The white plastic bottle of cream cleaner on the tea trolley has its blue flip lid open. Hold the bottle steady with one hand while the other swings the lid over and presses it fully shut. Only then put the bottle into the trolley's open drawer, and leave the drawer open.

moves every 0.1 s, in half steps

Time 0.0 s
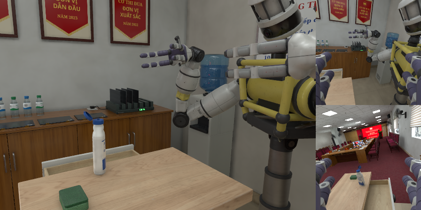C511 R500489566429507430432519571202t529383735i529616735m471616735r471384735e544596658 L582494425476507597596490524202t529617735i529383734m471383734r471617734e620604353

hold
Lt500488505i500507503m500507503r500493503
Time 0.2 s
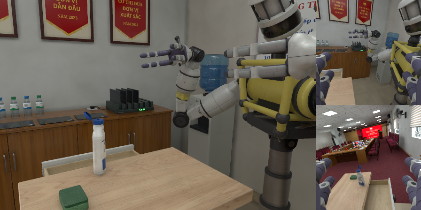C511 R500489566429507430432519571202t529383735i529616735m471616735r471384735e544596658 L582494425476507597596490524202t529616735i529383735m471383735r471617735e620604353

Lt500441516i500522509m500522509r500478509
Lt500392510i500571516m500571516r500429516
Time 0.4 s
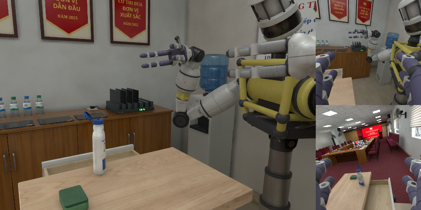C511 R500489566429507430432519571202t529383735i529616735m471616735r471384735e544596658 L582494425476507597596490524177t529594743i529392738m471392738r471608738e620604353

Lt500363482i500586511m500586511r500414511
Lt500387461i500577502m500577502r500423502
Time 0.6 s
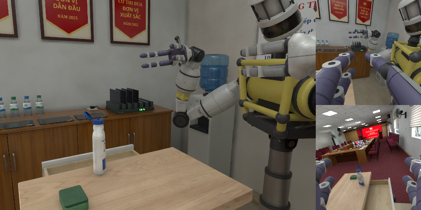C511 R500489566429507430432519571202t529383735i529616735m471616735r471384735e544596658 L582494425476507597596490524030t529502745i529446751m471446751r471554751e620604353

Lt500439469i500539498m500539498r500461498
Lt500467478i500514499m500509500r500491500
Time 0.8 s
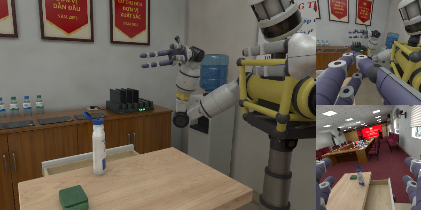C511 R500489566429507430432519571202t529383735i529616735m471616735r471384735e544596658 L582494425476507597596490524000t529470733i529453752m471483749r471517749e620604353

Lt498470479i500527496m500500499r500500499
Lt492490491i500544481m500514485r500486485
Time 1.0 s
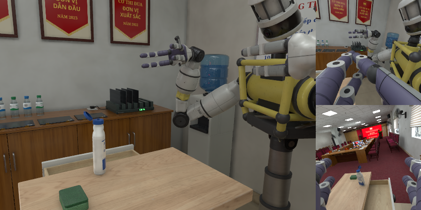C511 R500489566429507430432519571202t529383735i529616735m471616735r471384735e544596658 L582494425476507597596490524000t529467732i529451752m471484748r471516748e620604353

Lt481513499i500538456m500509459r500491459
Lt474531502i500531432m500496435r500504435
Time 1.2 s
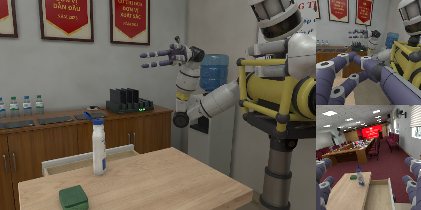C511 R500489566429507430432519571202t529383735i529616735m471616735r471384735e544596658 L582494425476507597596490524000t522470730i529457743m471490734r471510734e620604353

Lt479534505i500523434m500493444r500507444
Lt493516500i500507461m500495470r500505470
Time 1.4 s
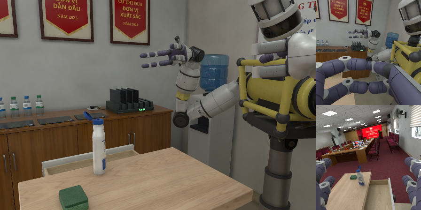C511 R500489566429507430432519571202t529383735i529616735m471616735r471384735e544596658 L582494425476507597596490524000t503496734i529485687m471487686r471513686e620604353

Lt497506499i500494493m500495488r500505488
Li500497496m500497494r500503494
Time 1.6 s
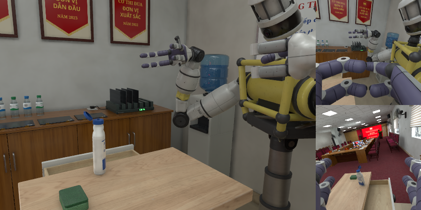C511 R500489566429507430432519571202t529383735i529616735m471616735r471384735e544596658 L582494425476507597596490524000t501501733i529481678m471483676r471517676e620604353

Rt500501500i500499500m500499500r500501500 Lt498501500i500498496
R496504496500498500500t500512500i500488500m500488500r500512500 L492500502498498498500t500499500
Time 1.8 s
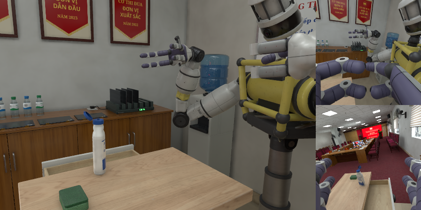C511 R500489566429507430432519571202t530385735i529615735m471615735r471385735e544596658 L582494425476507597596490524000t500502733i529481675m471482673r471518674e620604353

R490510490502496500500 L478502504498496496500t500498500i500501499
R478520482502492500500t500510499i500490499m500490499r500510499 L458502508494492492500t500498500i500501499
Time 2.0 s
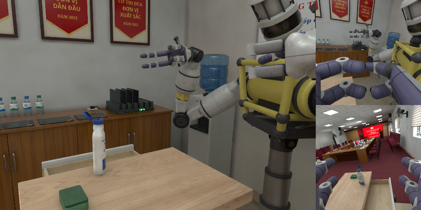C511 R499491565430508429431518570184t530395735i529604735m471604735r471395735e545597657 L579494426475509596596488526000t500500733i529481674m471482673r471518673e620603352

R468530474504488502500t500506499i500490499m500490499r500510499 L438502512492488490500t500500501
R460538468504486502500t500505500i500489500m500489500r500511500 L422502515488484488500
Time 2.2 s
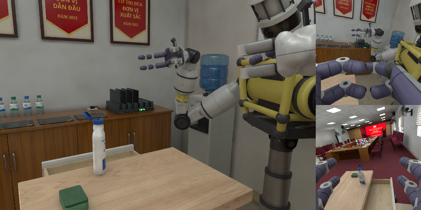C511 R496494561434509426427516567173t529399734i529598734m471598734r471402734e546599657 L572494427472513595594485530000t500500734i529481674m471482673r471518673e620600349

R458540464504484502500t500506500i500488500m500488500r500512500 L414504517488480486500t500500501i500501500
R456542462504482502500t500508500i500488500m500488500r500512500 L412504515488478484500
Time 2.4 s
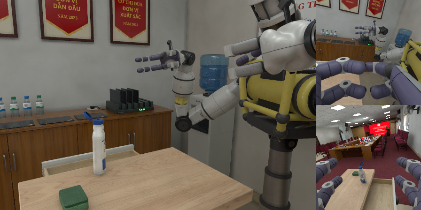C511 R492498557438510422423515562161t529404734i529590735m471590735r471410735e548603656 L563495429467520592591482536000t500500734i529482673m471482673r471518673e620594345

R456542460504482502500t500508500i500488500m500488500r500512500 L412504515490478486500i500501500
R456544460502484502500t500508500i500488500m500488500r500512500 L410504517488476486500
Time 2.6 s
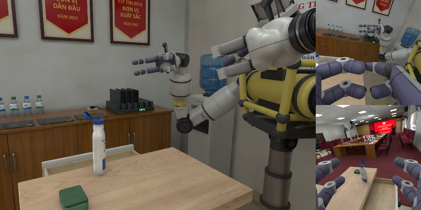C511 R487503553444511418419513557148t529409734i529583734m471583734r471417734e550605655 L553496431463526589588478543000t500500734i529482673m471482673r471518673e620587341

R456542462502484502500t500508500i500488500m500488500r500512500 L410504517488476486500
R456542462504484502500t500509500i500488500m500488500r500512500 L412502515488476486500
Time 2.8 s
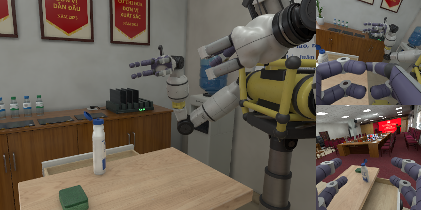C511 R484506550447512416417512554138t529413734i529577734m471577734r471423734e551608653 L546497432460531586584476548000t500500734i529482673m471482673r471518673e619580338

R456542462504484502500t500510500i500488500m500488500r500512500 L408504517490476488500
R454544458504484502500t500510500i500488500m500488500r500512500 L406504515490476488500
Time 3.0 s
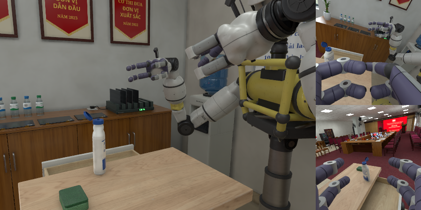C511 R480511546452513413413511549124t529420734i529569734m471569734r471431734e552608652 L537497434456537582580474555000t500500734i529482673m471482673r471518673e616572336

R456544458504484502500t500510500i500488500m500488500r500512500 L408504517490478488500e458444500
R456542460506484502500t500510500i500495500m500495500r500505500 L410504517488478488500e448442508
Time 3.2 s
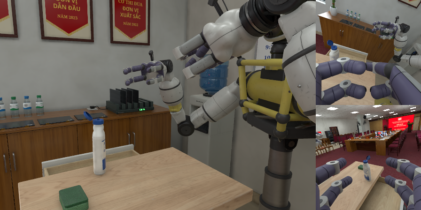C511 R475515541458514410410509543110t529426734i529562734m471562734r471438734e551609650 L527498435453543577574472561000t500500734i529482673m471482673r471518673e611565335

R456542462506484502500t500511500i500495500m500495500r500505500 L410506519488478488500e442446516
R458542460504484502500t500512500i500496500m500496500r500504500 L410504517488478488500
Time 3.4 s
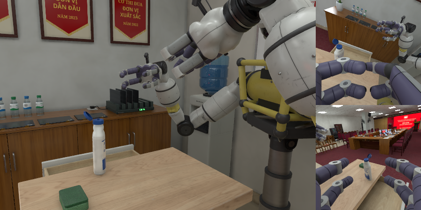C511 R471519537464516408408507538100t529434734i529559734m471559734r471441734e550608648 L518499437451549572569471566000t500500734i529482673m471482673r471518673e605559337

R456542456504484502500t500505500i500499500m500499500r500501500e488496468 L406504517488476486500
R456542458506486500500t500507500i500488499m500488499r500513499e484492466 L408506517488476486500
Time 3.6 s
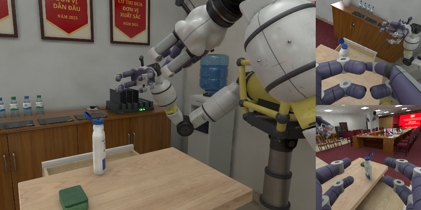C511 R467524532470517406405506532092t529440734i529557734m471557734r471443734e549608645 L508500438450556566562470572000t500500734i529482673m471482673r471518673e597553340

R458542458506486500500i500498500m500498500r500502500e482486470 L408506519488478488500
R460542456506486502500t500510499i500488498m500488498r500512498 L408506519488478488500
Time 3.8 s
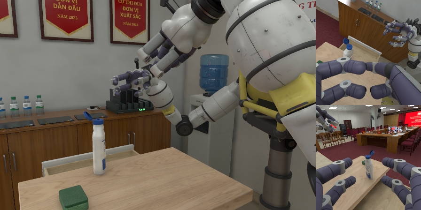C511 R462529527477519405403505525082t529444734i529552734m471552734r471449734e547606642 L496501440449562559554470579000t500500734i529482673m471482673r471518673e590548344

R458542456506484502500t500501500i500504500m500504500r500495500 L406508521488478488500
R458542456506486502500i500505501m500505501r500495501 L408508521486478488500
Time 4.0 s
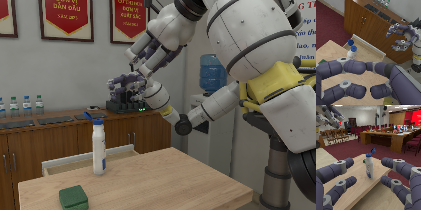C511 R458534522483521404402504518079t529446734i529551734m471551734r471449734e545604639 L487503442449568553547470583000t500500734i529482673m471482673r471518673e583542349

R458540456506486502500 L408508519486478488500
R460542452506486502500 L408508519486478488500
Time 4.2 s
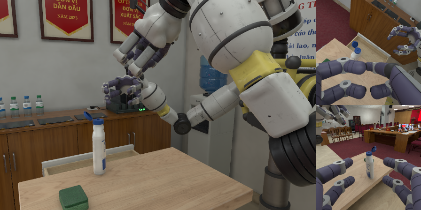C511 R455537519487522403401503514084t529445734i529555735m471555735r471445735e542601635 L480504443450572548542471586000t500500734i529482673m471482673r471518673e576536355

R460542452506486502500 L406512519486478490500e442454562
R462542452506486502500 L406514519486478490500e444452564
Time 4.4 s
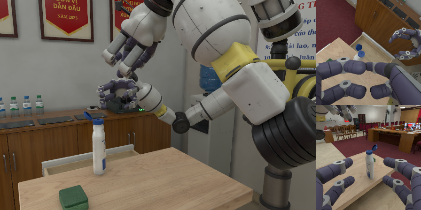C511 R451543512495524403400502506085t529445734i529555735m471555735r471445735e539598631 L468506445451578540533474591000t500500734i529482673m471482673r471518673e570531361

R462542452508486502500 L408514521486478488500e460432554
R462536450506486502500 L406510521486478490500e464420554
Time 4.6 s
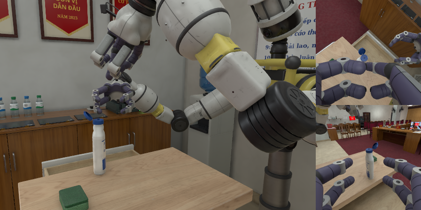C511 R447547507501526403400501499085t529445734i529555735m471555735r471445735e537594626 L458507447454583533525476594000t500500734i529482673m471482673r471518673e564524368

R466542450508488502500 L410516517486480490500e460436566
R468542446508488502500 L408522519486480490500e455452580
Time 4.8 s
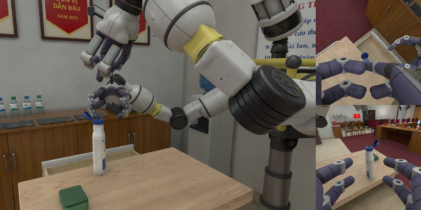C511 R445550504506527404400501494085t529445734i529555735m471555735r471445735e534588622 L452509448456585528520479596000t500500734i529482673m471482673r471518673e560516375

R468542446508488502500 L408526519486478490500e455458590
R474538444508488502500 L412526521486478490500
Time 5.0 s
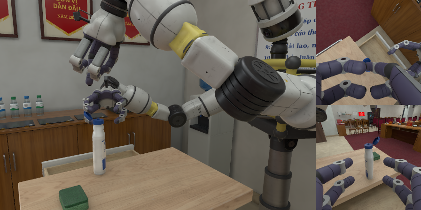C511 R441556497513529405401501487085t529445734i529555735m471555735r471445735e531583616 L440513450461590520510483598000t500500734i529482673m471482673r471518673e555511386

R476536442508488502500 L414530519486480492500
R482532444508490502500 L426538518486482494500
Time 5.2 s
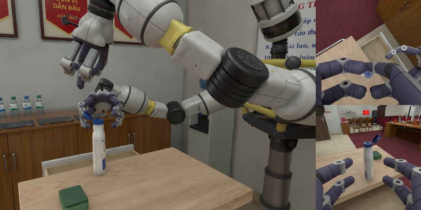C511 R439559492517530406402501482085t529445734i529555735m471555735r471445735e528576610 L434515451464592516505485599000t500500734i529482673m471482673r471518673e551506397

R490526448508492504500 L442544514486482496500
R496518462508496504500 L462538510488486498500
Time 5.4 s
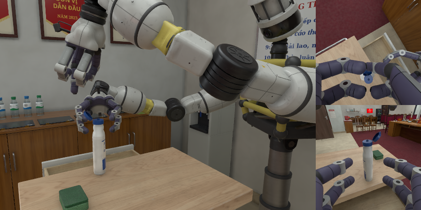C511 R439562486522532408403500477085t529445734i529555735m471555735r471445735e526570604 L427521453468594509498490599000t500500734i529482673m471482673r471518673e548502406

R500510474506498502500 L480528506492490500500
R500506484504500502500 L492516502
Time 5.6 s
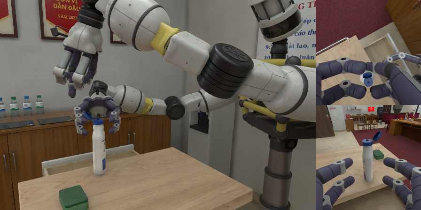C511 R439563484523533408403500476085t529445734i529555735m471555735r471445735e526567601 L425524453469595506495492600000t500500734i529482673m471482673r471518673e547502410

L498506500
L500500500498500502500
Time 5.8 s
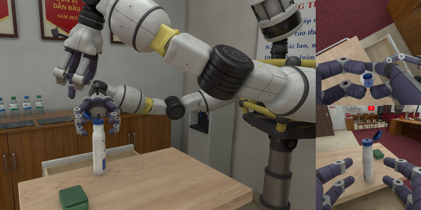C511 R439564483523534409403500476085t529445734i529555735m471555735r471445735e526566601 L425524453468595505495493600000t500500734i529482673m471482673r471518673e547503410

hold
hold
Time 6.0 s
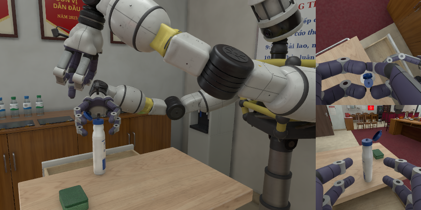C511 R439563483522534409403500476085t529445734i529555735m471555735r471445735e526567601 L425524453468595505495493600000t500500734i529482673m471482673r471518673e547502410

R500502498t500501500i500499500m500499500r500501500 L500502500
R504504486t500505500i500495500m500495500r500505500 L500508498
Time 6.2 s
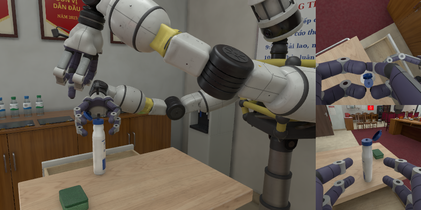C511 R439563483522534409403500477085t529445734i529555735m471555735r471445735e526567601 L425524453468595505495493600000t500500734i529482673m471482673r471518673e547502410

R508510470 L502514498
R512518450t500505500i500495500m500495500r500505500 L502526496
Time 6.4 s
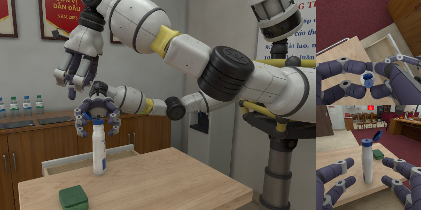C511 R439565479522534409403500476076t529449734i529551735m471551735r471449735e526567600 L425526453468595504495494600000t500500734i529482673m471482673r471518673e547504409

R516524436t500505500i500495500m500495500r500505500 L504536494
R520524428t500505500i500495500m500495500r500506500 L504544496
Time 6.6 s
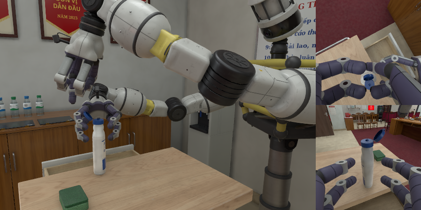C511 R441567472522534409403500476070t529452734i529548735m471548735r471452735e527567596 L426530452468595504495494600000t500500734i529482673m471482673r471518673e547506407

R518524430t500505500i500494500m500494500r500506500 L504544496
R516520438t500505500i500494500m500494500r500506500 L504544500
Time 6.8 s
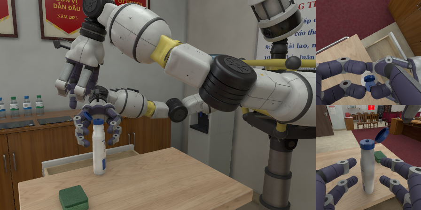C511 R443569467523534409403500476065t529455734i529546735m471546735r471455735e528568592 L426533452468595504495494600000t500500734i529482673m471482673r471518673e547510404

R510518450t500505500i500494500m500494500r500506500 L504542498
R508512464t500505500i500494500m500494500r500506500 L504538498
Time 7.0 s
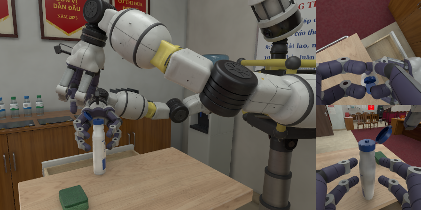C511 R444572460522534409403500476056t529459734i529541735m471541735r471460735e529568588 L426539452468595504495494600000t500500734i529482673m471482673r471518673e547513402

R504508478t500505500i500494500m500494500r500506500 L504532500
R502504490t500505500i500494500m500494500r500506500 L502522502
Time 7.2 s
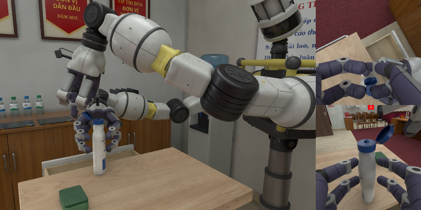C511 R445572459522534409403500476049t529462734i529537735m471537735r471463735e530568587 L427542452468594504495494600000t500500734i529482673m471482673r471518673e548515401

Rt500505500i500494500m500494500r500506500 L500514500
Rt500505500i500494500m500494500r500500499 L500508500
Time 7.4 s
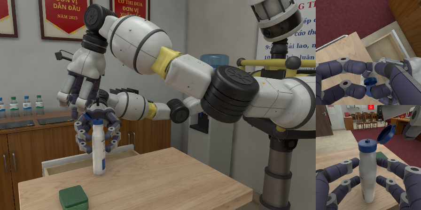C511 R445572458522534409403500476043t529465734i529534735m471534735r471465735e530568587 L427543452468595504495494600000t500500734i529482673m471482673r471518673e548516400

Rt500505500i500494500m500494500
Rt500504499i500494498m500494498r500508498
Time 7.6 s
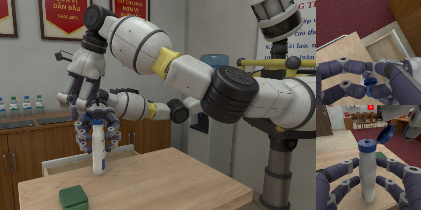C511 R445572459522534409403499477041t530466735i529532735m471532735r471464734e530568587 L427543452468595505495493600000t500500734i529482673m471482673r471518673e548516400

Rt500513496i500482494m500482494r500523494
Rt500521492i500471488m500471488r500534489 L504498500
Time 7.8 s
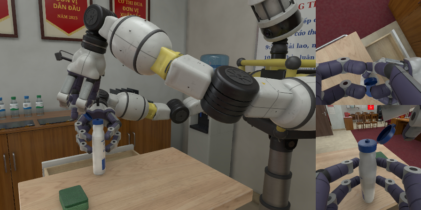C511 R445572458522534408403500477039t529467735i529532735m471531735r471466734e530568587 L427543452468595505495493600000t500500734i529482673m471482673r471518673e548516400

Rt500523491i500467487m500467487r500535487 L528494506
Ri500467486m500467486 L554486512e512516466
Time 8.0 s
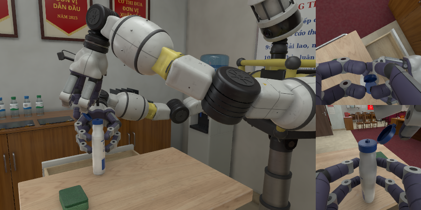C511 R445572458522534409403500477038t530468734i529531734m471531734r471467734e530568587 L430543453468595504495494600000t500500734i529482673m471482673r471518673e548517399

L562478514
L554474512e514492470
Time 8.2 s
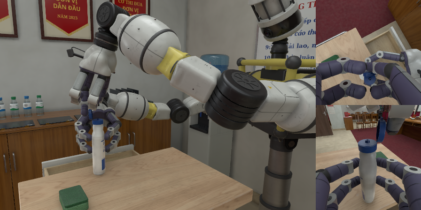C511 R445572458522534409403499477038t529468734i529531734m471531734r471467734e530568587 L437540454466594504494494600000t500500734i529482673m471482673r471518673e550519394

L548484512e516478470
L550494512e520474464
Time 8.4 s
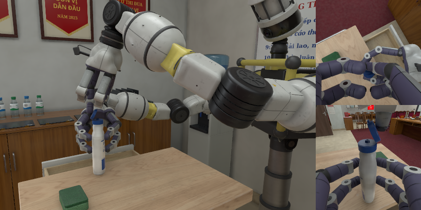C511 R445572458522534409403500477038t530468734i529531734m471531734r471467734e530568587 L441539455466594504494494600000t500500734i529482673m471482673r471518673e552517391

L552502512e520476464
L548506510e518490468
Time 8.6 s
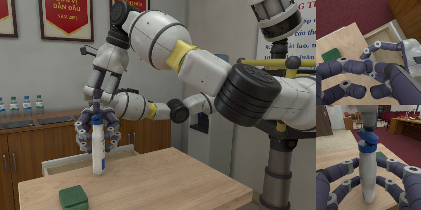C511 R445572458522534409403499477038t530468734i529531734m471531734r471467734e530568587 L445539456466594504494494600000t500500734i529482673m471482673r471518673e554515387

L530520506
L510532502
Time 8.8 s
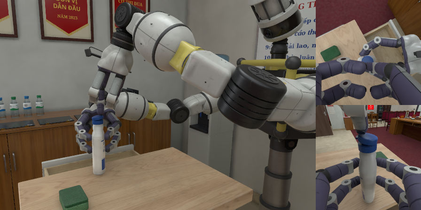C511 R445572458522534409403500477038t529468734i529531734m471531734r471467734e530568587 L449540457466594504494494600000t500500734i529482673m471482673r471518673e555515384

L496540500
L492538500
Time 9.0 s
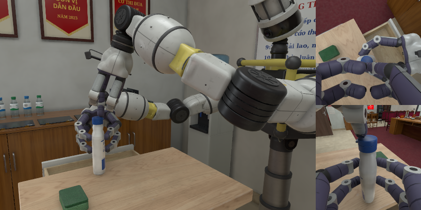C511 R445572459522534409403500477038t530468734i529531734m471531734r471467734e530568587 L449542458466594505495493600000t500497733i529482673m471482673r471518673e555516383

R500498500500500500500 L492538496t500503502
hold
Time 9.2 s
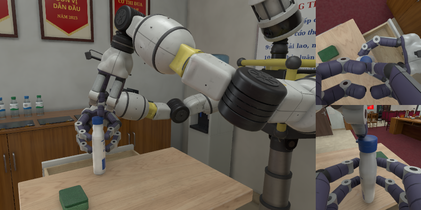C511 R445572459522535409403500477038t530468734i529531734m471531734r471467734e530568587 L449542458466594505495493600000t500496732i529482673m471482673r471518673e555517383

R498500500 L494536492t500506504
L494536494t500507504
L494534494t500508505
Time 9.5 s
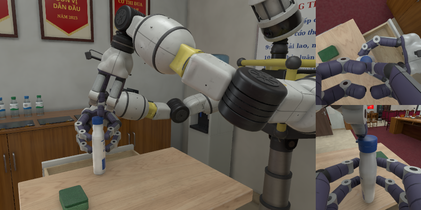C511 R445572459522535409403500477038t530468734i529531734m471531734r471467734e530568587 L449542458466594505495493600000t500496732i529482673m471482673r471518673e555517383

L494522494
R498498500 L494504494t500509505
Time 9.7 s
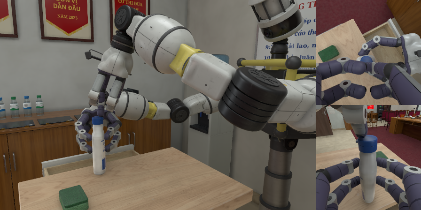C511 R445572459522535409403500477038t530468734i529531734m471531734r471467734e530568587 L449542458466594505495493600000t500497733i529482673m471482673r471518673e555516383

R500492498 L492474496t500509505
R500482502 L494442498t500507504
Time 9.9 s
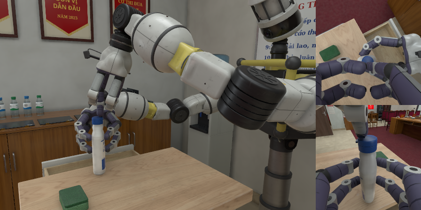C511 R445572458522534409403500477038t529468734i529531734m471531734r471467734e530568587 L448541457468595505495493600000t500504737i529482673m471482673r471518673e555515384

R494458514500506500500 L502412496t500499500e506424512
R486438530500514500500 L510400486t500495497e514420502
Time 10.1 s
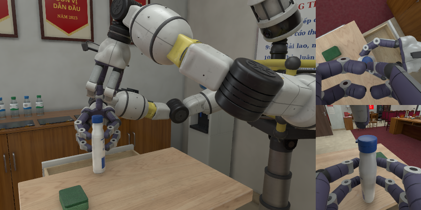C511 R445571459522534409403500477038t529468734i529531734m471531734r471467734e529568588 L448535457468595505495493600000t500506738i529482673m471482673r471518673e555508386

R474442556500522502500 L516408466t500495497e526422484
R462464574498528502500 L522426446e534438468
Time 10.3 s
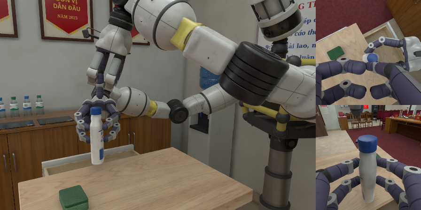C511 R443564462516535408401500483038t529468734i529531734m471531734r471467734e529571593 L449524455468595505495493600000t500502736i529482673m471482673r471518673e557500386

R455488584498532500500 L528448426e540462450
R459500578496532500500e518570574 L535462422e546470440
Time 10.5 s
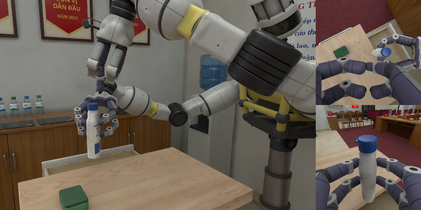C511 R436562473502536407400499498038t529468734i529531734m471531734r471467734e530578601 L453516447468595504495494600000t500501735i529482673m471482673r471518673e561495381

R466516568496532500500e526572568 L532480424e548472440
R468536564496532500500e534576560 L528488434e542482448
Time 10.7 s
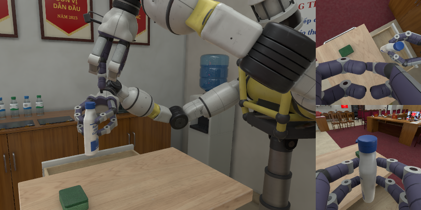C511 R432563480490536407401499510038t529468734i529531734m471531734r471467734e532585609 L456514439467594505495493600000t500500735i529482673m471482673r471518673e566492374

R474556552496532500500e542582548 L520496454
R480572540496532500500e548584538 L512498470
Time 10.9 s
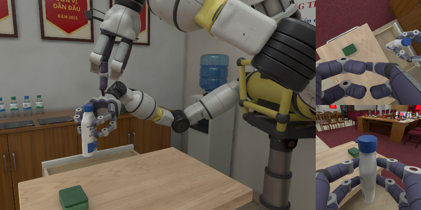C511 R429566485482536408402499519038t529468734i529531734m471531734r471467734e536593614 L458513435467594505495493600000t500500735i529482673m471482673r471518673e570492370

R490588524498530500500 L506498486
R496594514498530500500
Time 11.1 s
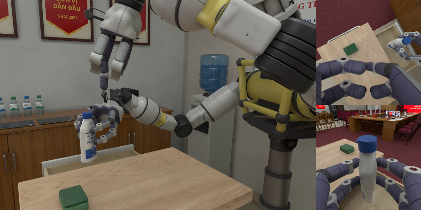C511 R426577489469535412406499533038t529468734i529531734m471531734r471467734e542602617 L459513432467594505495493600000t500500735i529482673m471482673r471518673e570492369

R500600506498524500500
R502602502498516500500
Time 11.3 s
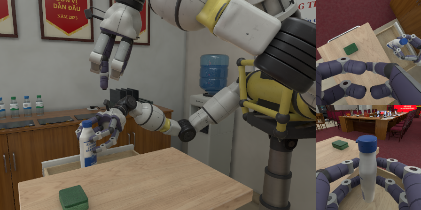C511 R426587490460535415409499542038t529468734i529531734m471531734r471467734e548610618 L459513432468595505495493600000t500500735i529482673m471482673r471518673e570492369

R502600500500508500500
R502590498
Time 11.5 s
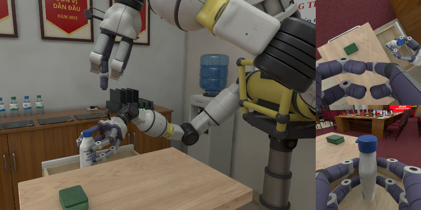C511 R426598490457535416411499545038t529468734i529531734m471531734r471467734e553616618 L459513432468595505495493600000t500500735i529482673m471482673r471518673e570492369

R502570500
R500548500
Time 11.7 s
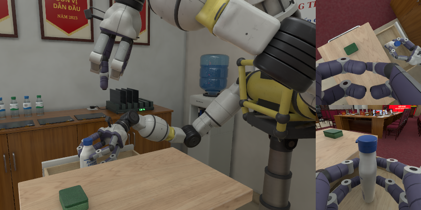C511 R426605490457535416411499545038t529468734i529531734m471531734r471467734e556618618 L459513432468595505495493600000t500500735i529482673m471482673r471518673e570492369

R500524500
R502514500
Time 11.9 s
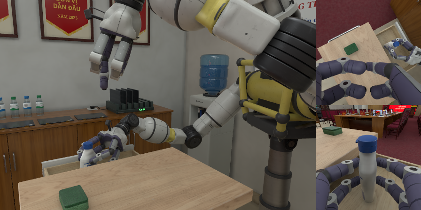C511 R426609490457534416411500545038t529468734i529531734m471531734r471467734e557619618 L459513432468595505495493600000t500500735i529482673m471482673r471518673e570492370

hold
hold
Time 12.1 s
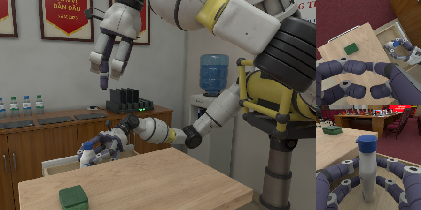C511 R426610490457534416411499545038t529468734i529531734m471531734r471467734e557619618 L459513432468595505495493600000t500500735i529482673m471482673r471518673e570492369

hold
Rt500517494i500475491m500475491r500525492
R500502500t500506499i500491498m500491498r500509498
Rt500499500i500501500m500501500r500499500
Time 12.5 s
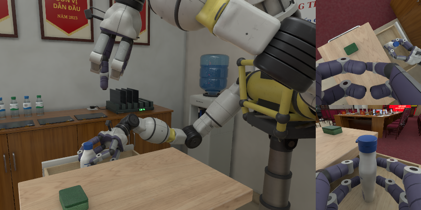C511 R426610490457535416411499545039t530467734i529532734m471531735r471467734e557619618 L459513432468595505495493600000t500500735i529482673m471482673r471518673e570492369

R500500502t500497500i500503500m500503500r500497500
R506492510t500495500i500504500m500504500r500496500
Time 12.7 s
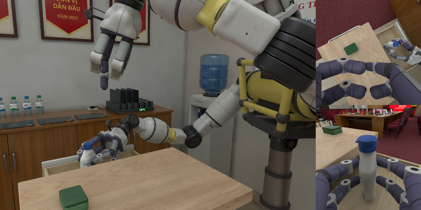C511 R426610490457535416411499545043t530465734i529534735m471534735r471465735e557619618 L459513432468595505495493600000t500500735i529482673m471482673r471518673e570492369

R512482524t500483500i500518500m500518500r500484500
R520462542t500476500i500526500m500526500r500476500
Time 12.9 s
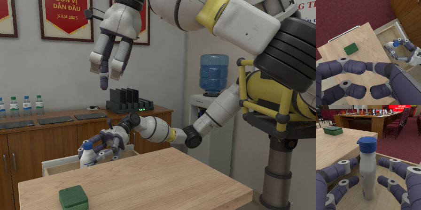C511 R428607493457535417411499546066t530453735i529545735m471544735r471455735e557620620 L459513432468595505495493600000t500500735i529482673m471482673r471518673e570492369

R526446554t500482500i500520500m500520500r500481500
R530432558
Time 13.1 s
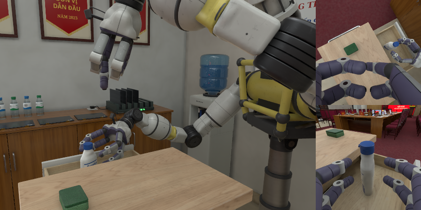C511 R430601499456535417411499546091t530441735i529558735m471558735r471442735e558621624 L459513432468595505495493600000t500500735i529482673m471482673r471518673e570492369

R532424558
R530418556
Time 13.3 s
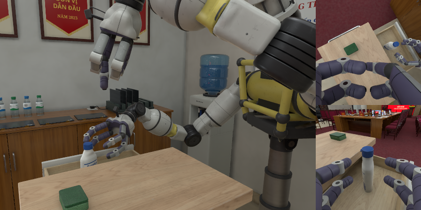C511 R433595503456535417411499546093t530441735i529559735m471559735r471441735e558620629 L459513432468595505495493600000t500500735i529482673m471482673r471518673e570492369

R528418554
R524424546
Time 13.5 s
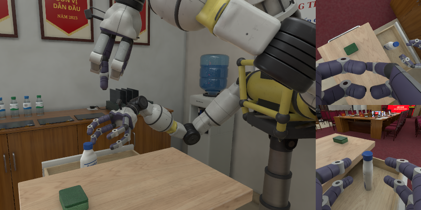C511 R437585511456535417411499546093t530441735i529559735m471559735r471441735e557619633 L459513432468595505495493600000t500500735i529482673m471482673r471518673e570492369

R520438536
R514456522
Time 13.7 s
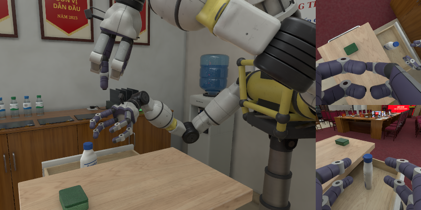C511 R438580513456535417411499546093t530441735i529559735m471559735r471441735e556617636 L459513432468595505495493600000t500500735i529482673m471482673r471518673e570492369

R508470514
R504486508
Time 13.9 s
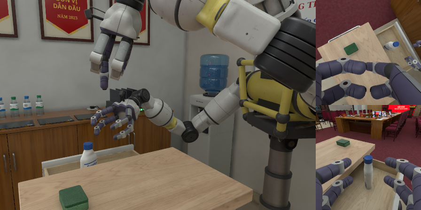C511 R439577515457535417411499546093t530441735i529559735m471559735r471441735e555616637 L459513432468595505495493600000t500500735i529482673m471482673r471518673e570492369

hold
R500500500
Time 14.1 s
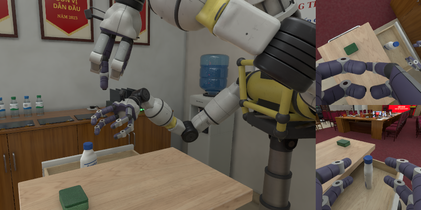C511 R439576515457535417411499545093t530441735i529559735m471559735r471441735e555616638 L459513432468595505495493600000t500500735i529482673m471482673r471518673e570492369

hold
hold
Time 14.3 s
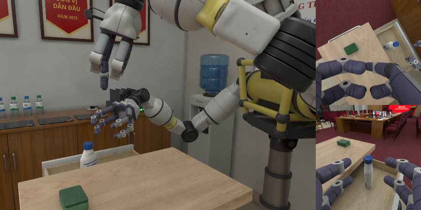C511 R439576515457535417411499545093t530441735i529559735m471559735r471441735e555616638 L459513432468595505495493600000t500500735i529482673m471482673r471518673e570492369

hold
hold
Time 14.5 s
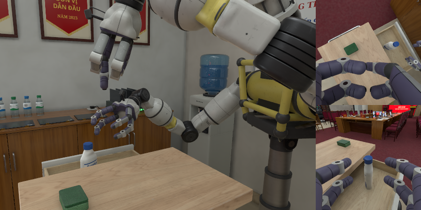C511 R439576515457535417411499545093t530441735i529559735m471559735r471441735e555616638 L459513432468595505495493600000t500500735i529482673m471482673r471518673e570492370

hold
hold
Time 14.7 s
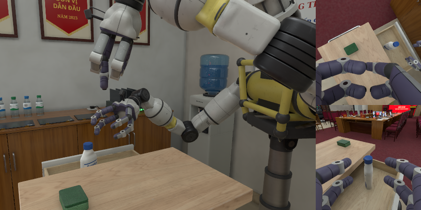C511 R439576515457535417411499545093t530441735i529559735m471559735r471441735e555616638 L459513432468595505495493600000t500500735i529482673m471482673r471518673e570492369

done
